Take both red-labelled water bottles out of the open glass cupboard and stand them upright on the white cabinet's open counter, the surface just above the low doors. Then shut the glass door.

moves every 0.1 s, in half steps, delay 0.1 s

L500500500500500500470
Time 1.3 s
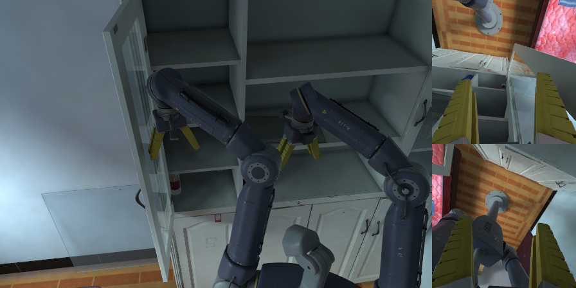C539 R561690460500600500594500535110e620663407 L461673456500600500406500465111e527659422

L502492489503492502500
L505482473510478504500
L507472452516468505500
L502470440518460505500
L492476431519456503500
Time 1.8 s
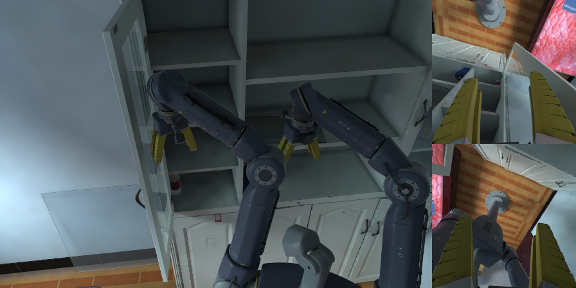C539 R561690460500600500594500535110e620663407 L462669449497600508414501450087e530659421

L479484421523454501500
L463496413524454499500e497498493
L450508404525454497500
L437526401525456494500
L432544402522458495500
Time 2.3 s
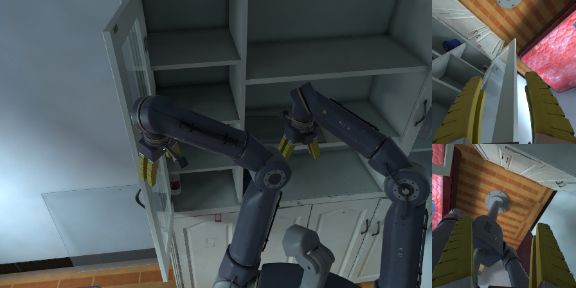C539 R561690460500600500594500535110e620663407 L454667427490596527442517421081e531659419

L430564408517460496500
L432578417513462499500e438504549
L439594428503464502500e438512565
L450606437494468506500
L467616458480472509500
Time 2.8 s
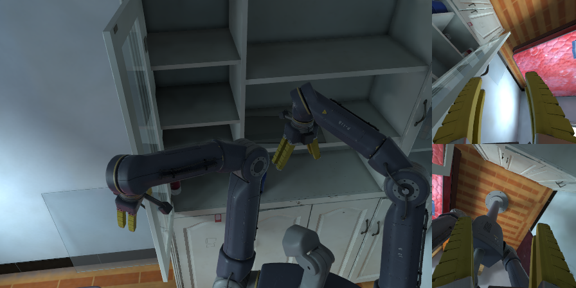C539 R561690460500600500594500535110e621663407 L437687404481592535472529409081e517659429

L484622476465474511500
L504610493455480512500
L519592507448486512500e486610660
L531572518445492512500
L537554528445496512500
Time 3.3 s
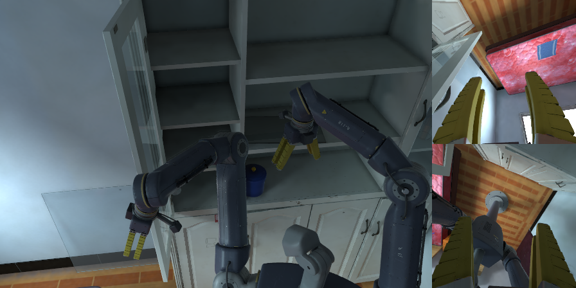C539 R561690460500600500594500535110e620663407 L436714401466594499488495401081e506677464

L539540539446500513500
L541532547448502515500
L541526555449504517500
L540522561449506517500e563680573
L539522565450508518500
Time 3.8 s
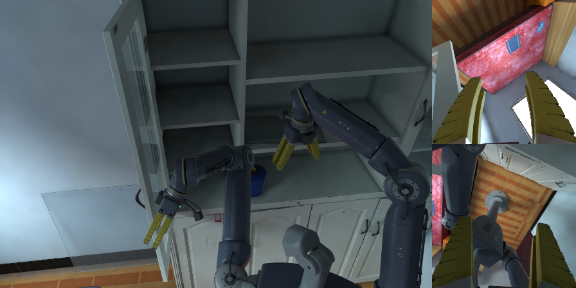C539 R561690460500600500594500535110e620663407 L447723412453577458492448415081e515718495

L540524568452510517500
L534528569452512517500
L532532570453512518500
L530536569453514518500e553692477
L530540569453516518500e550686458
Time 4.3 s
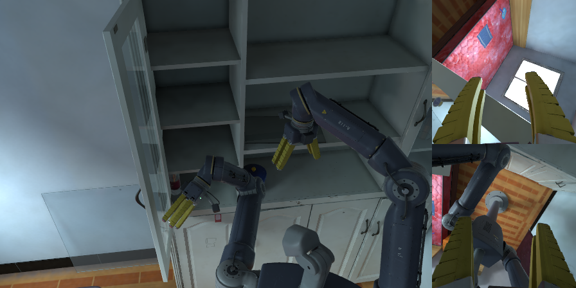C539 R561690460500600500594500535110e620663407 L456730430437543436496416446081e530769503

L525542568453518518500e541678443
L522542566454518516500e531668429
L520544565454518516500e524658418
L519544567456520517500e517646409
L518546568456522517500e513634401
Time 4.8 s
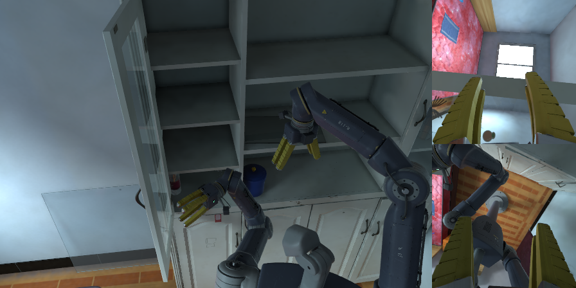C539 R561690460500600500594500535110e620663407 L462742448422504437506401486081e540815487

L515548569456524517500
L515550569455526514500
L517550570455526512500
L519552571456526510500
L519556571456526510500
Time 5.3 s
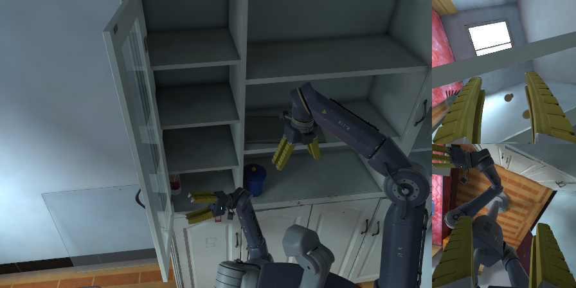C539 R561690460500600500594500535110e620663407 L467754466412471461521405524081e541846460

L520558569455526507500e476566404
L523560569455526504500e469558411
L525562568453526503500e459550419
L528562568453526503500e464542425
L530562564453524503500e461534435
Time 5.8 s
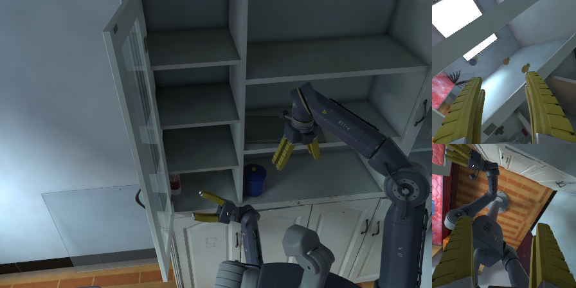C539 R561690460500600500594500535110e620663407 L473770485410457498535423554081e535863436

L534562562451524502500e476526440
L537562561451524502500
L540562561451524502500e488516452
L543562563453524503500e479514463
L543564563453524503500e487510468
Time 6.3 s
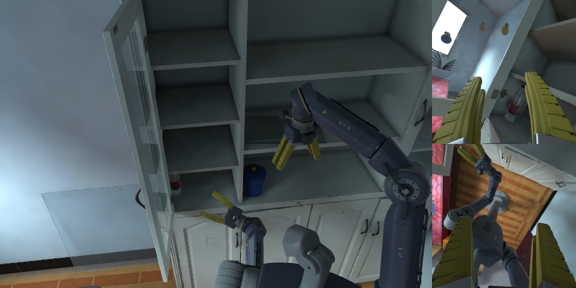C539 R561690460500600500594500535110e620663407 L483787501414462535550452572081e529869420

L546564562452524505500
L546562562454524506500
L540560556459522505500
L534554550465520504500
L529544544469518504500
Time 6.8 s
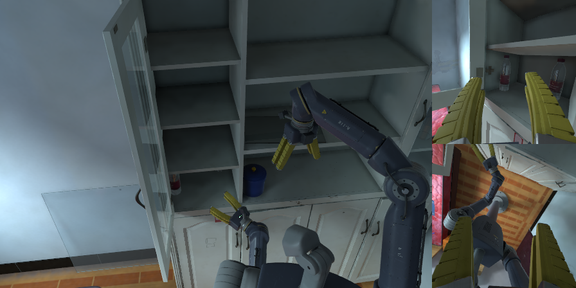C539 R561690460500600500594500535110e620663407 L494803517426478563566485573081e528871414

L521536537475516503500
L515528529482512503500
L510522521487508501500
L507514511491504499500
L502506504496502500500
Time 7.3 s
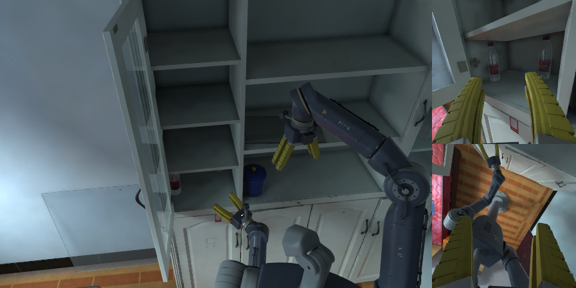C539 R561690460500600500594500535110e620663407 L499811525433489574574500567081e528871414

hold
hold
L495500504
L475500520499494497500
L454502539498486496500
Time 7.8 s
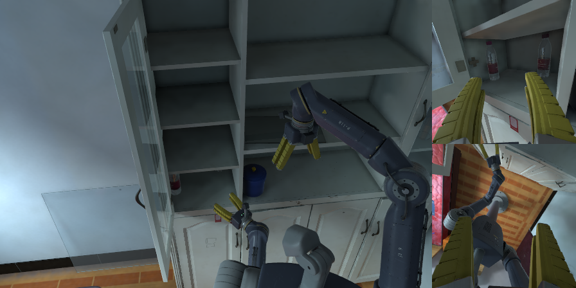C539 R561690460500600500594500535110e620663407 L498811525433490574574500567081e527871414

L435506554494480494500
L428510558494478491500
L425512562492478490500
L425516562491478492500
L424516561494480494500
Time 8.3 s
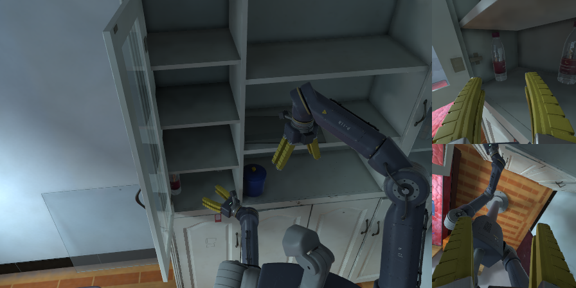C539 R561690460500600500594500535110e620663407 L481813540421497561561500579081e527866432

L422514560498480496500
L423512558498482499500
L429510552500486500500
L437506543500492500500
L446502532
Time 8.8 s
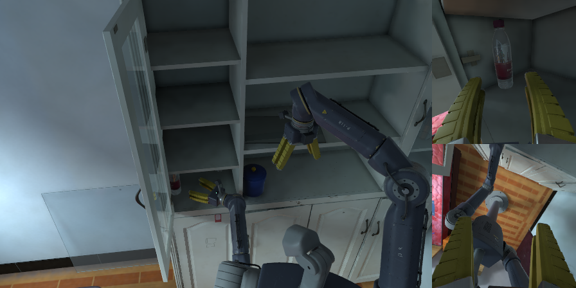C539 R561690460500600500594500535110e620663407 L461817555412500547547500588081e519859450

L468500517
hold
L500500500
hold
L496502502500500500497
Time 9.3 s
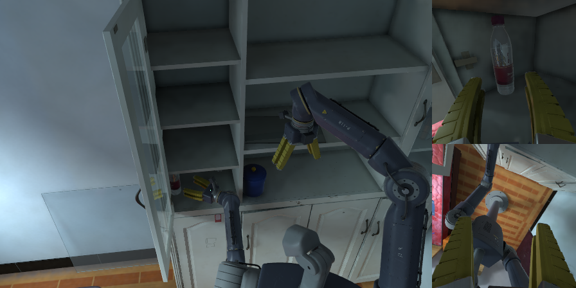C539 R561690460500600500594500535110e620663407 L455817558412500547547500588081e514857454

L480504513
L458508525
L442508532
L435504535
L435500535
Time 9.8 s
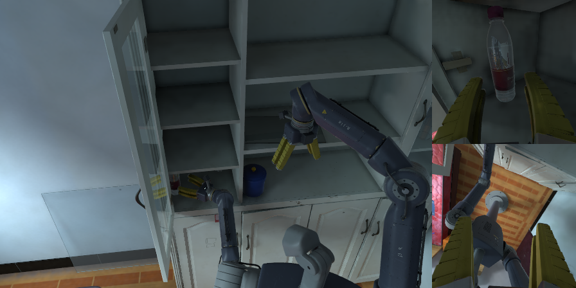C539 R561690460500600500594500535110e620663407 L446818563411500546546500589078e508856457

L439500532
L451500526
L464500520
L481500512
hold
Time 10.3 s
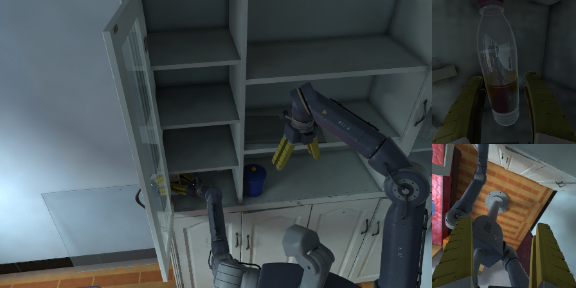C539 R561690460500600500594500535110e620663407 L433818570412500547547500588078e497851463

hold
hold
L498500499500500500473
hold
hold
hold
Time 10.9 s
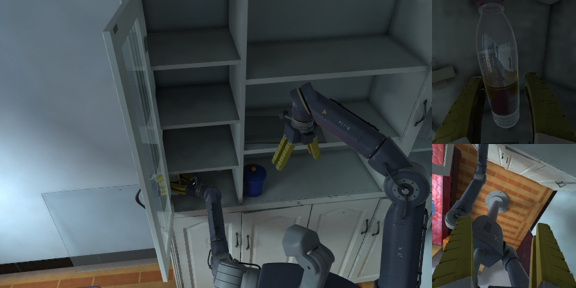C539 R561690460500600500594500535110e620663407 L433818570412500547547500588078e496851464

hold
hold
L502500501
hold
hold
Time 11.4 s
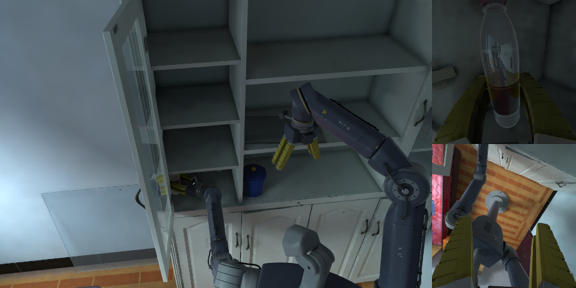C539 R561690460500600500594500535110e620663407 L433818570412500547547500588056e496851464

L503494499
L506488499500500500495
L513484494
L522486488
L533490481
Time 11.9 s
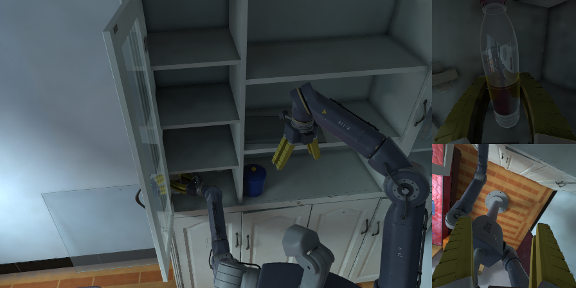C539 R561690460500600500594500535110e620663407 L435816570412500547547500588055e497851464

L539492480
L526496486
L510498495
hold
hold
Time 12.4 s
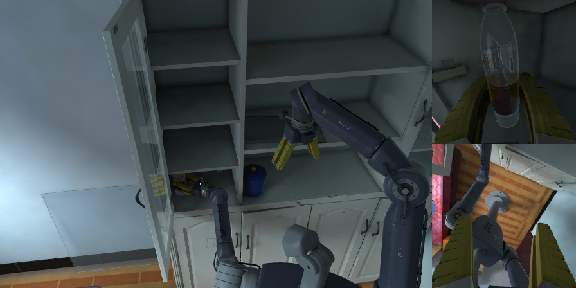C539 R560690460500600500594500535110e620663407 L441815566412500547547500588055e503853461

L525498483500506500500
L553498465500512500500
L578500452500518500500
L584498449502520501500
L589500445502520501500
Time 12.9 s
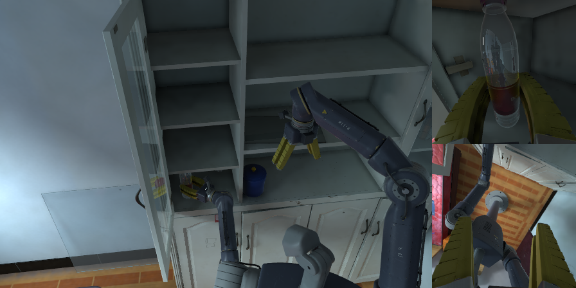C539 R561690460500600500594500535110e620663407 L453815559417500555555500583055e507858454

L591498442500520500500
L595498444500522500500
L595498447500522500500
L597500448502522501500
L598498451502522501500
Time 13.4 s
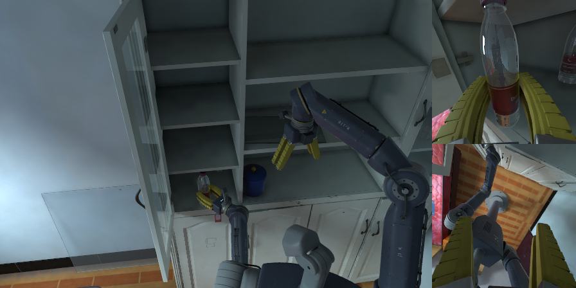C539 R561690460500600500594500535110e620663407 L477815544429500570570500571055e516867436

L600498454500522500500e537514438
L603496461500522500500e540510445
L607494469500522500500e540506452
L609492477500522500500e538502463
L610488487500522500500e519500481
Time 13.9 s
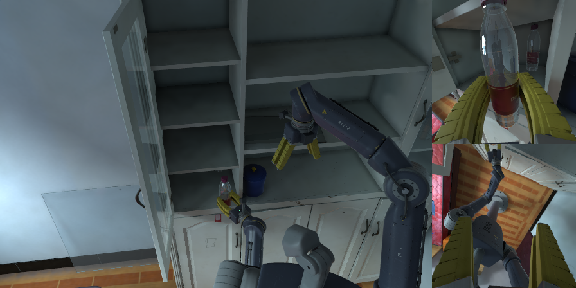C539 R561690460500600500594500535110e620663407 L503815534444500583583500556055e526870420

L611488497500522500500e504500498
L611488509502520501500e505496510
L612490517502520501500e496494528
L611494523500520500500e502492534
L607496530500520500500
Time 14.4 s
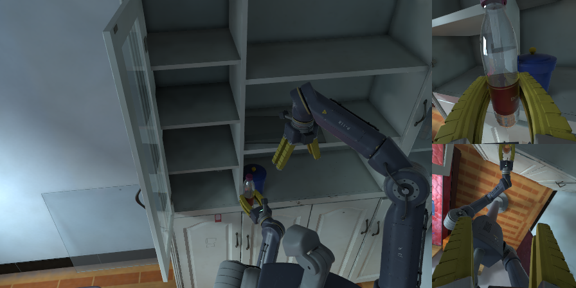C539 R561690460500600500594500535110e620663407 L532812535460500592592500540055e529869420

L607500537500520500500
L605502540500520500500e513484544
L601506545500520500500e504482550
L597508552500520500500e503480554
L590510564500522500500
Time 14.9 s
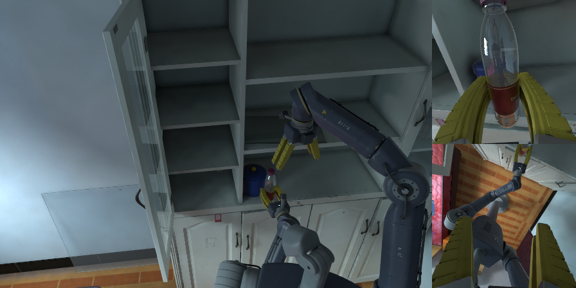C539 R561690460500600500594500535110e620663407 L559813545476500597597500524055e533866430

L580512572500522500500
L564510578500522500500
L549508576500522500500
L532504570498520499500
L519502559497516501500
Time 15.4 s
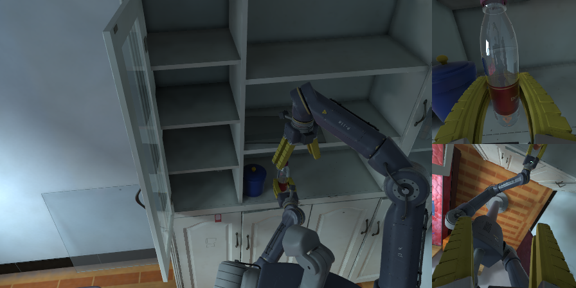C539 R561690460500600500594500535110e620663407 L577816563493499600600500507055e532859446

L513502544499512502500
L507504530500508500500
L502508515
L500508507
L499508502
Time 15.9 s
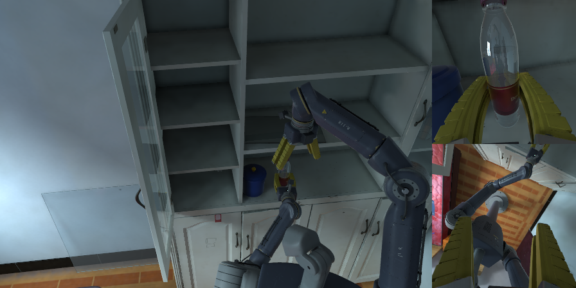C539 R561690460500600500594500535110e620663407 L579818572501500600600500499055e527855455

hold
hold
L500502500500500500525
hold
hold
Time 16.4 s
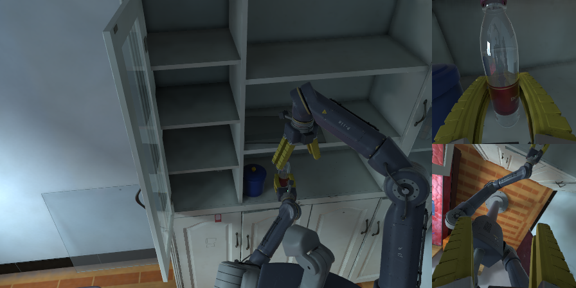C539 R561690460500600500594500535110e620663407 L579818572501500600600499499055e527855454

hold
hold
hold
L500498486
L500498460
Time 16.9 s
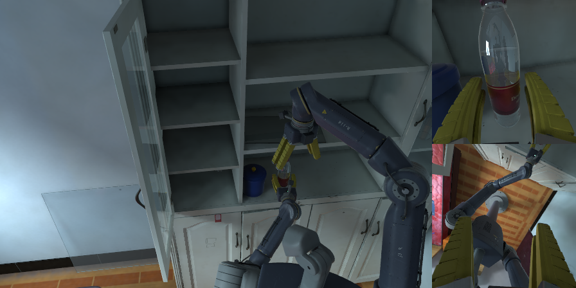C539 R561690460500600500594500535110e620663407 L579818572501500600600500499079e527855454

L497494434
L490490415
L467486413500496500500
L437488420500490500500
L411490434502488501500
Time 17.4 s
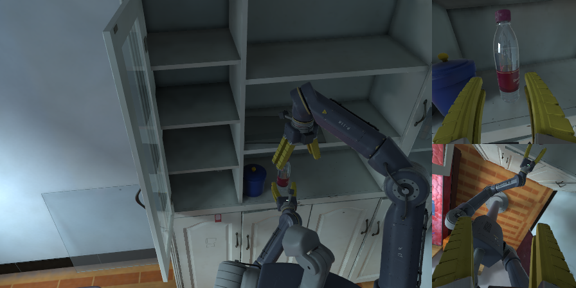C539 R561690460500600500594500535110e620663407 L575816553500500600600500500079e526862443

L398496447502486501500
L393500456500486500500
L391500459500486500500
L389500463500484500500
L388500467500484500500
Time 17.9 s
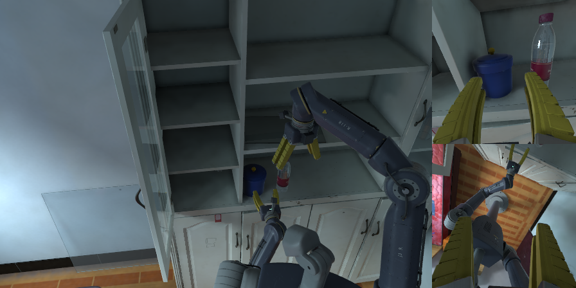C539 R561690460500600500594500535110e621663407 L548815540489500599599500511079e513869431

L387500469500484500500
L384500474500484500500
L386500482500486500500
L386500489500486500500e437500479
L389500508500486500500
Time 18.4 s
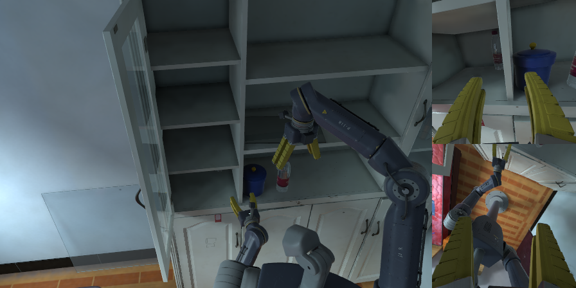C539 R561690460500600500594500535110e620663407 L519815533477500597597500523079e496871423

L396500529500486500500
L415500560
L443500587500500500500
L467500605500508500500
L486500612500512500500
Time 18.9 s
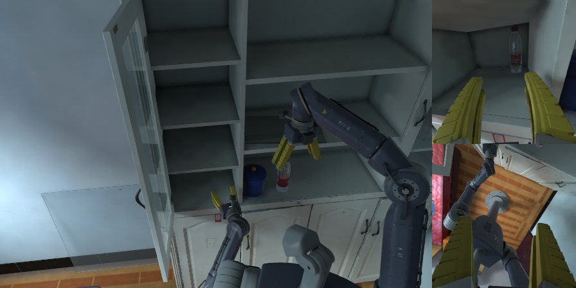C539 R561690460500600500594500535110e620663407 L497815547471500596596500529079e479867429

L497502614500516500500
L503506615500520500500
L502508613500520500500
L501508610500516500500
L501506600498512499500
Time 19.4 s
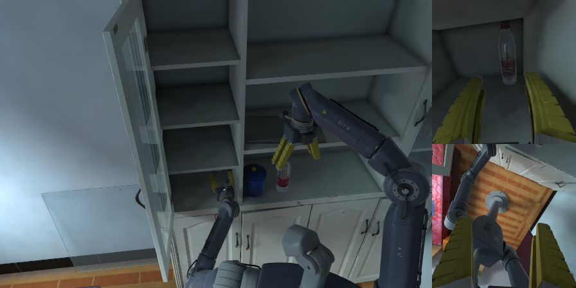C539 R561690460500600500594500535110e620663407 L496816577485499599599500515079e470855447

L500504585498508499500
L499502558
L502502527
hold
hold
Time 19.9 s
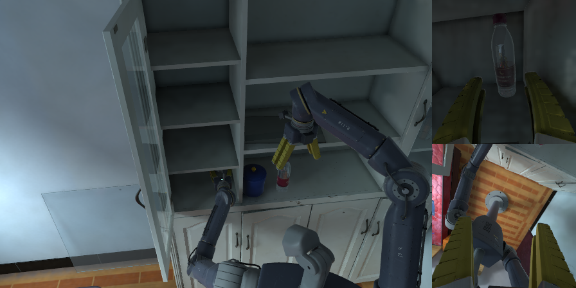C539 R561690460500600500594500535110e620663407 L495817592489500599599500511079e471848459

hold
hold
L498500525
L495502549
L493504567
L491504570
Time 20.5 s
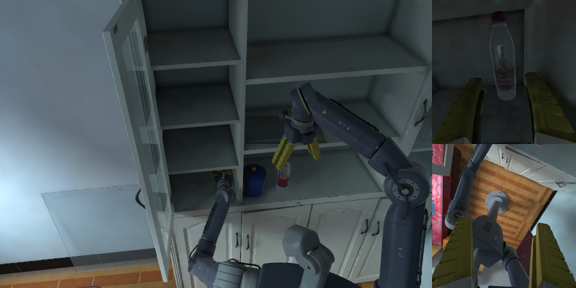C539 R561690460500600500594500535110e620663407 L495817597489500599599500511079e473846462

L491502570
L494504565
L496504552
L496502540
L498500522
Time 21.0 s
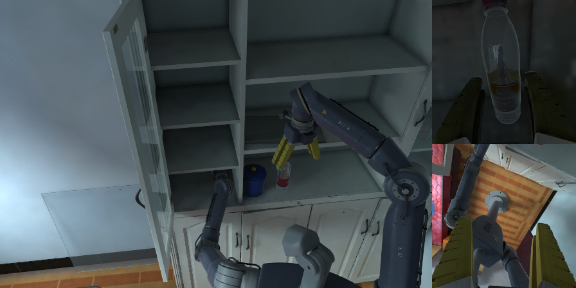C539 R561690460500600500594500535110e620663407 L493818614489500599599500511079e480838474

hold
hold
hold
L500500500500500500471
hold
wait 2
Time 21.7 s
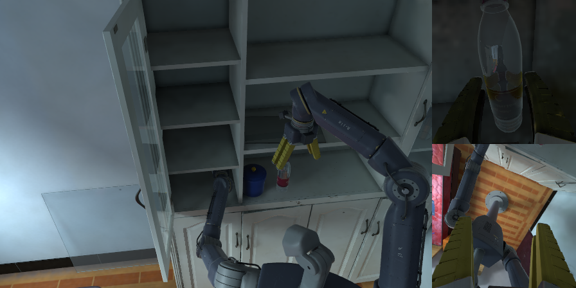C539 R561690460500600500594500535110e620663407 L492818617489500599599500511079e481836476

hold
hold
hold
hold
hold
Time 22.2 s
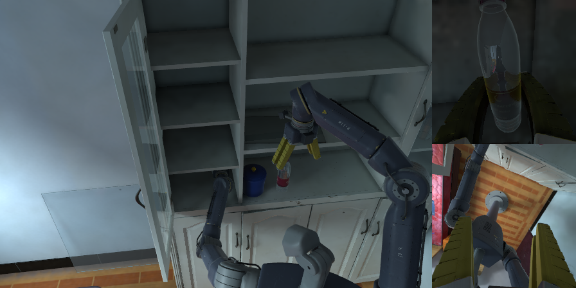C539 R561690460500600500594500535110e620663407 L492818617489500599599500511056e481836476

L499496497500500500493
L502490494
L502486485
L503488476
L502490463
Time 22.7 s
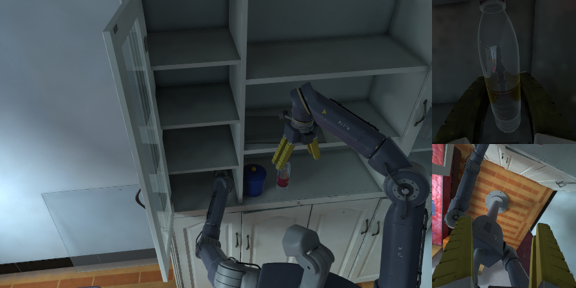C539 R561690460500600500594500535110e620663407 L493817615489500599599500511054e480837475

L503494457
L503498469
hold
hold
hold
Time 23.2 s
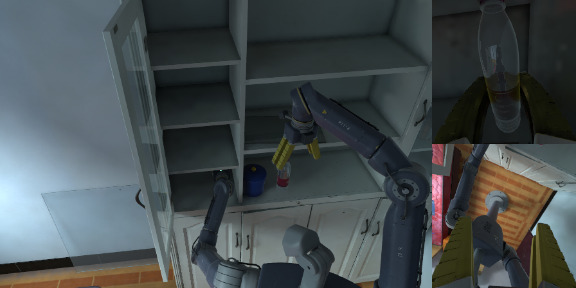C539 R561690460500600500594500535110e620663407 L493816608489500599599500511053e476840470

L499498468500498500500
L498498432500494500500
L496500405500490500500e490550437
L497500396502488501500
L501500390502488501500
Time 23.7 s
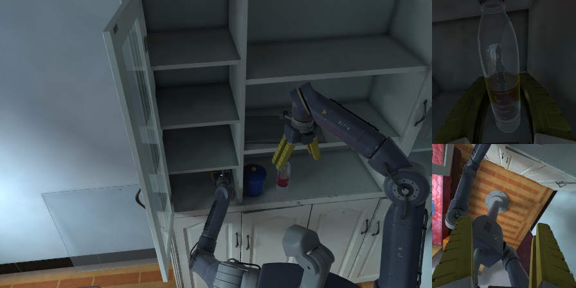C539 R561690460500600500594500535110e620663407 L493815596486501599599500514053e473846462

L502498388501486498500
L506498386500486500500
L508500387500486500500
L511500386500488500500
L517500388502490501500
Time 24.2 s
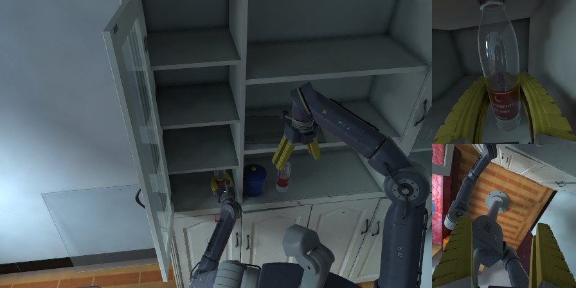C539 R561690460500600500594500535110e620663407 L494815567475501597597500525053e474859444

L527500390
L540500395501496498500
L562498409
L582498427500500500500
L598494451500504500500e595524470
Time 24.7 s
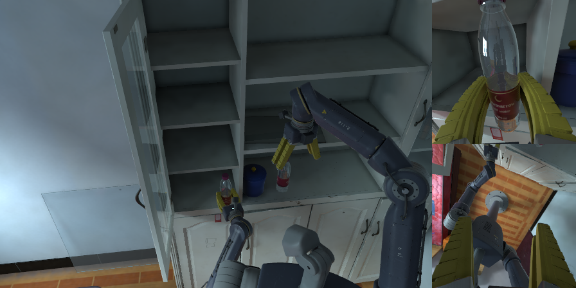C539 R561690460500600500594500535110e620663407 L503815539471500596596500529053e483868426

L607492469500506500500
L615490487500508500500
L616490500502510501500
L614490511500510500500
L614492515500510500500
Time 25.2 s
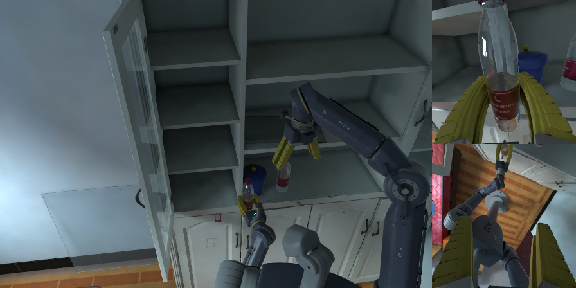C539 R561690460500600500594500535110e620663407 L531813532476500597597500524053e508871423

L615492521500510500500
L612496526500510500500
L611498530500510500500
L610502532500510500500
L609502534500512500500
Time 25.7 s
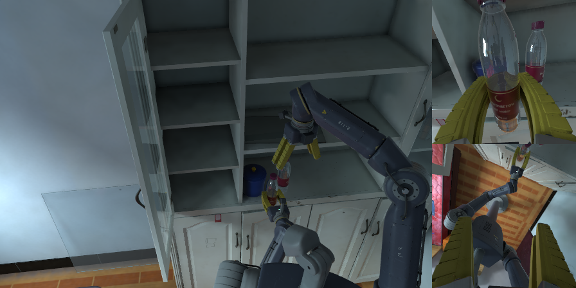C539 R561690460500600500594500535110e620663407 L561812538483500599599500517053e527867429

L607506540500512500500
L604508545500512500500
L600510552500514500500
L592512563498516499500
L583512574498516499500
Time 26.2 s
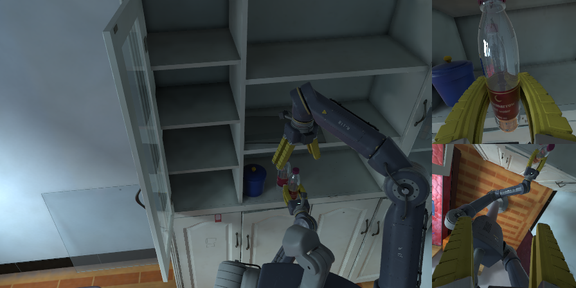C539 R561690460500600500594500535110e620663407 L589813549493499600600500507053e540860439

L570510580498516499500
L555508582500516500500
L536506577499514502500
L524506567497512501500
L511506550498508499500
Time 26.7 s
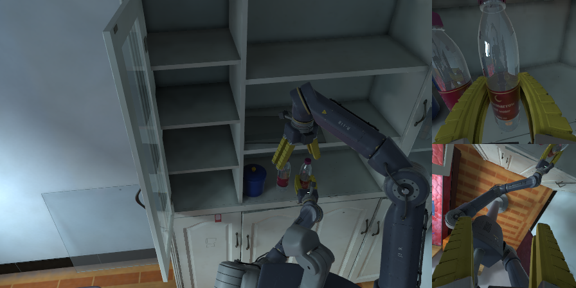C539 R561690460500600500594500535110e620663407 L606816569505499600600500495053e544849456

L504506535498506499500
L499510521
L499512509
hold
hold
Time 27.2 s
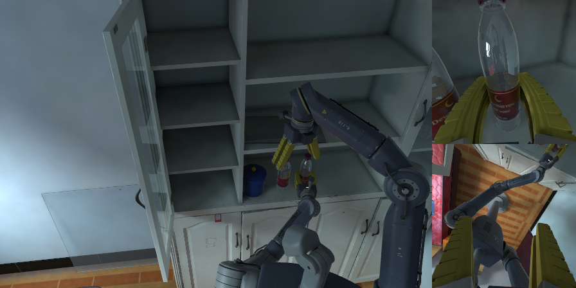C539 R561690460500600500594500535110e620663407 L608818577510500600600500490053e543845461

L498502499500500500526
hold
hold
hold
hold
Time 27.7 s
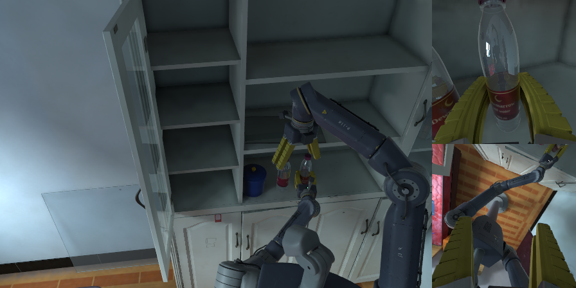C539 R561690460500600500594500535110e620663407 L608818577510500600600500490053e543845461

hold
hold
hold
L500500496
L499500476
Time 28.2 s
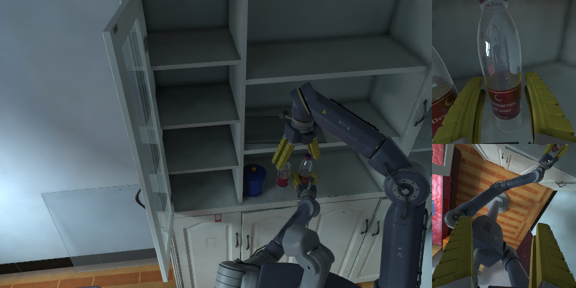C539 R561690460500600500594500535110e620663407 L608818577510500600600500490079e543845461

L497500453
L493498429
L490498415503500499500
L481502403508498498500
L467506399517498496500
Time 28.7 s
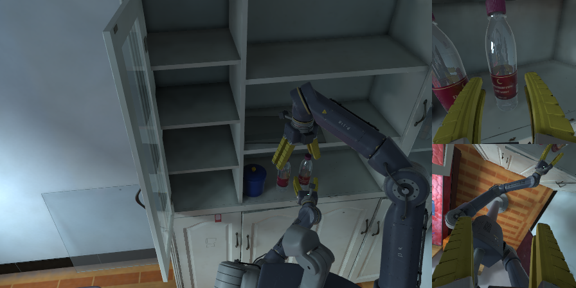C539 R561690460500600500594500535110e620663407 L606818563510500599599500490079e541853452

L439518414521496497500
L407530434524494496500
L391536448524494496500
L386536452521496497500
L384534455518496497500
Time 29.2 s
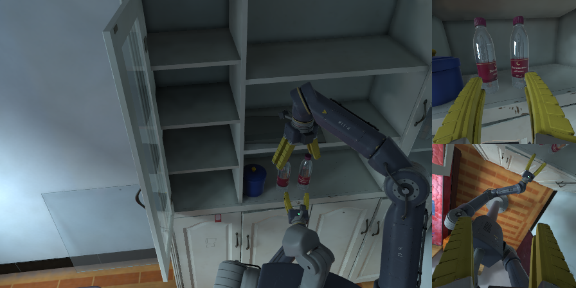C539 R561690460500600500594500535110e621663407 L589823542507483598600498493079e524867432

L380532457515498498500
L382528458515498498500
L379528459514498500500
L382526458514498500500
L379524459514498500500
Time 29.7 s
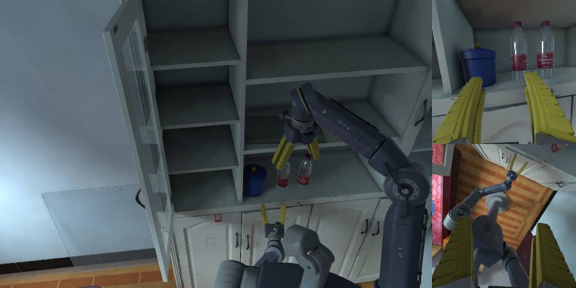C539 R561690460500600500594500535110e620663407 L558831531505470595600498494079e493872418

L379522459513498499500
L381524460513498499500
L381522460512496500500
L379524459510496499500
L380524457510498499500
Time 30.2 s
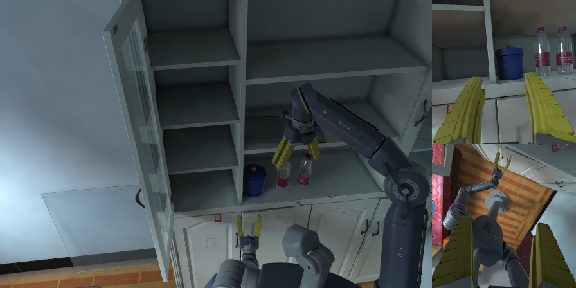C539 R561690460500600500594500535110e621663407 L527837520504460592600498495079e463866406

L380522457513498499500
L380522457513498499500
L380522457513500499500
L380522457513500499500
L379524459514500500500
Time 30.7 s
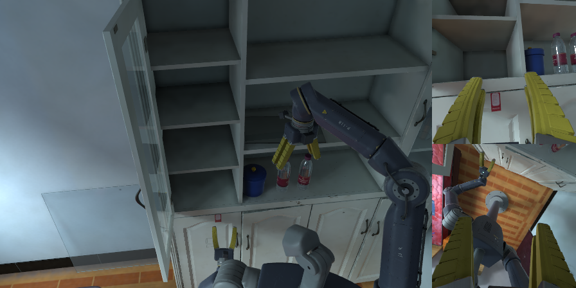C539 R561690460500600500594500535110e621663407 L497843508504451587600498494079e437851396

L378526461514500500500
L378528461514502500500
L378528461513502499500
L380528462513500499500
L379524459513500499500
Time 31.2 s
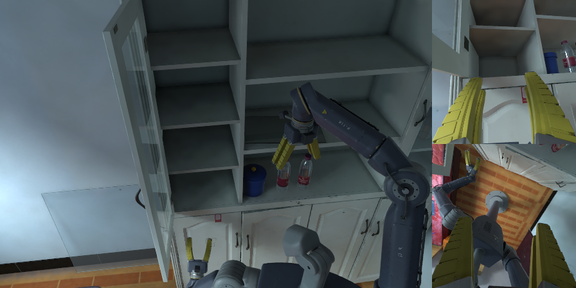C539 R561690460500600500594500535110e620663407 L466850497506442581600499491079e422836390

L380520455513500499500
L380512450514500500500
L382506447514500500500
L385492442514500500500
L391478436517502499500
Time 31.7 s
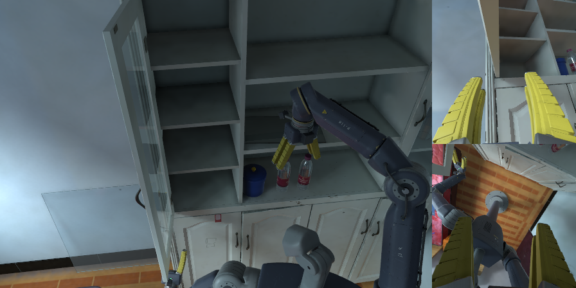C539 R561690460500600500594500535110e620663407 L435854485508433574599500489079e416829385

L402460433517502499500
L419444434518502497500e486472463
L445430444518502497500
L468424456518502497500
L489428472517502496500
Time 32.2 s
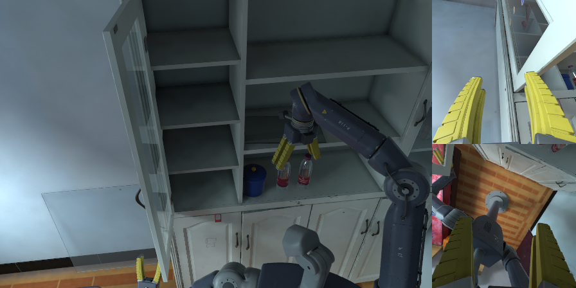C539 R561690460500600500594500535110e620663407 L413843469510424564599501486079e412820377

L501440479512502496500
L505466489
L502488497504500498500
hold
hold
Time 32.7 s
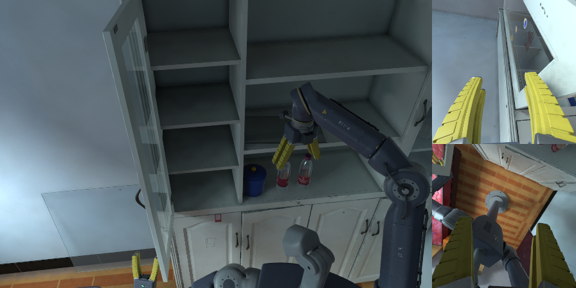C539 R561690460500600500594500535110e620663407 L413830464509419557599500485079e409814373

L515500495497498501500
L533500493494498501500
L544500490492496502500
L548500492489496502500
L561502494487496501500
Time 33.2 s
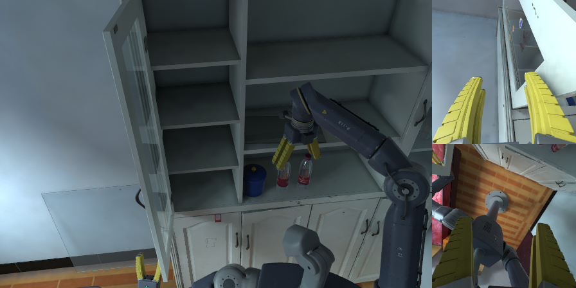C539 R561690460500600500594500535110e620663407 L418830463508420560599500487078e409813371

L574502495486494503500
L587502498483494504500e503496481
L597502504480492502500
L601502512480492502500
L602500522480494502500
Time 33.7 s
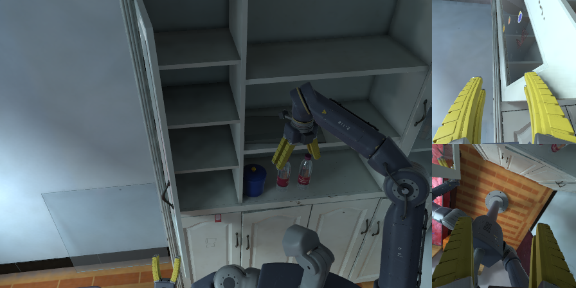C539 R561690460500600500594500535110e620663407 L438831463504430571600499494079e409811366

L598500529480494502500
L596502535480492502500
L594502543480492502500
L591502551478494500500
L586502559478494501500
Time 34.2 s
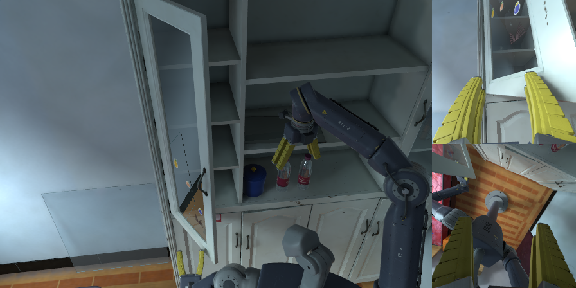C539 R561690460500600500594500535110e620663407 L464831470497443582600499503079e413820369

L582502564480494502500
L575502571481492500500
L571502575479492499500
L565502581479494499500
L558502584479494499500
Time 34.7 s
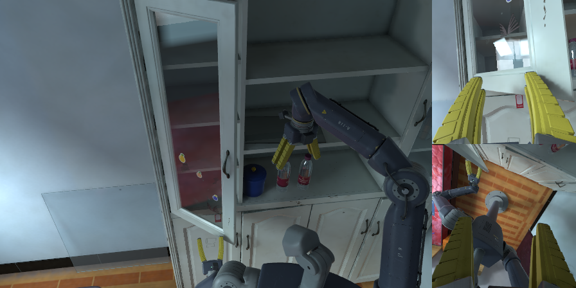C539 R561690460500600500594500535110e620663407 L485831487490458590599500511079e426840379

L549502583482494498500
L543502582482494498500
L534504581483494497500
L527502576485494498500
L520502569487494499500
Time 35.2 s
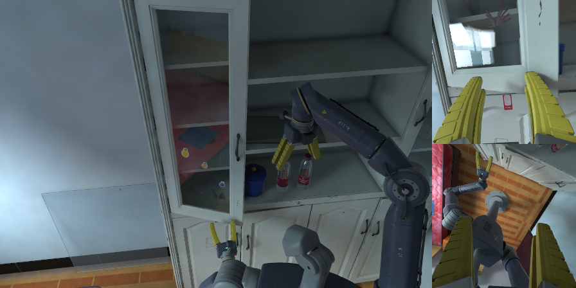C539 R561690460500600500594500535110e620663407 L498831509484473595599500517079e442855397

L516502565487496499500
L513502558488496497500
L509502553489496498500
L506502546492496497500
L504502543494498498500
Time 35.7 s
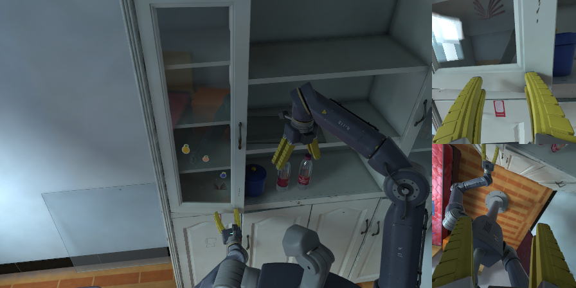C539 R561690460500600500594500535110e620663407 L502832525479483596598500521079e451859412

L502500534
L499500528
L498500522
L498500518
L498500515
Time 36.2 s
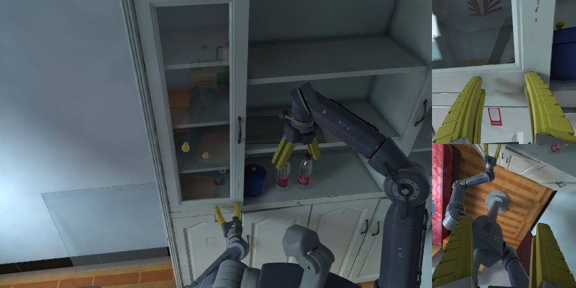C539 R561690460500600500594500535110e620663407 L502832534478486597597500522079e453859420

L500500512
L500498507
hold
L499500502
hold
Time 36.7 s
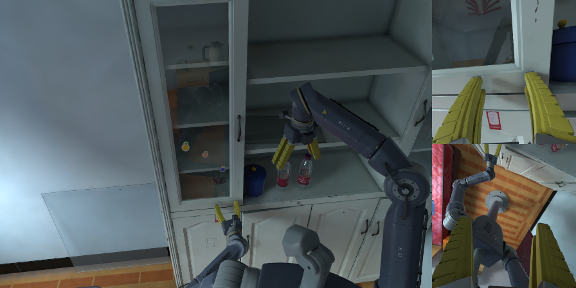C539 R561690460500600500594500535110e620663407 L502832536478486597598500522079e453858422

L499500497
L502496475500498500500
L506494449
L508490427
L508490420
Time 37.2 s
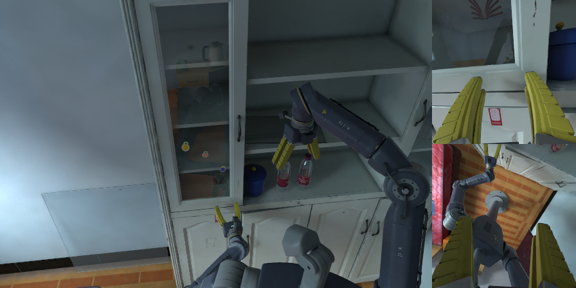C539 R561690460500600500594500535110e620663407 L503831531478486596597500523079e453859418

L509490418
L509490423
L508490432
L505492444
L503496466
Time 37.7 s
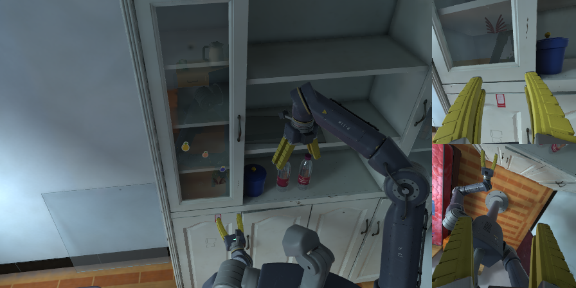C539 R561690460500600500594500535110e620663407 L505828511478487597597500523079e454862402

hold
hold
hold
hold
hold
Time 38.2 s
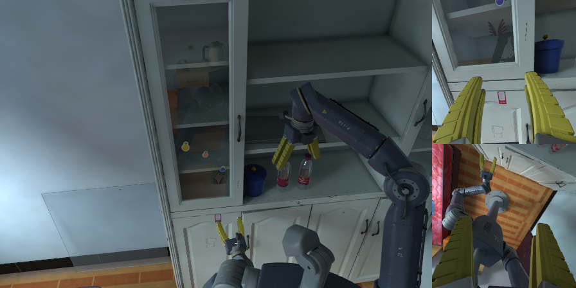C539 R561690460500600500594500535110e620663407 L505828507477486596597500523079e454862398

hold
hold
hold
hold
hold
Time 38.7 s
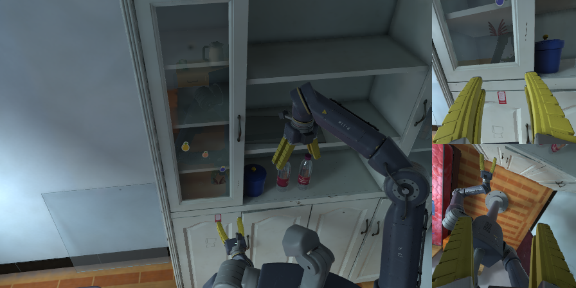C539 R561690460500600500594500535110e620663407 L505828507477486596597500523079e454862398

done
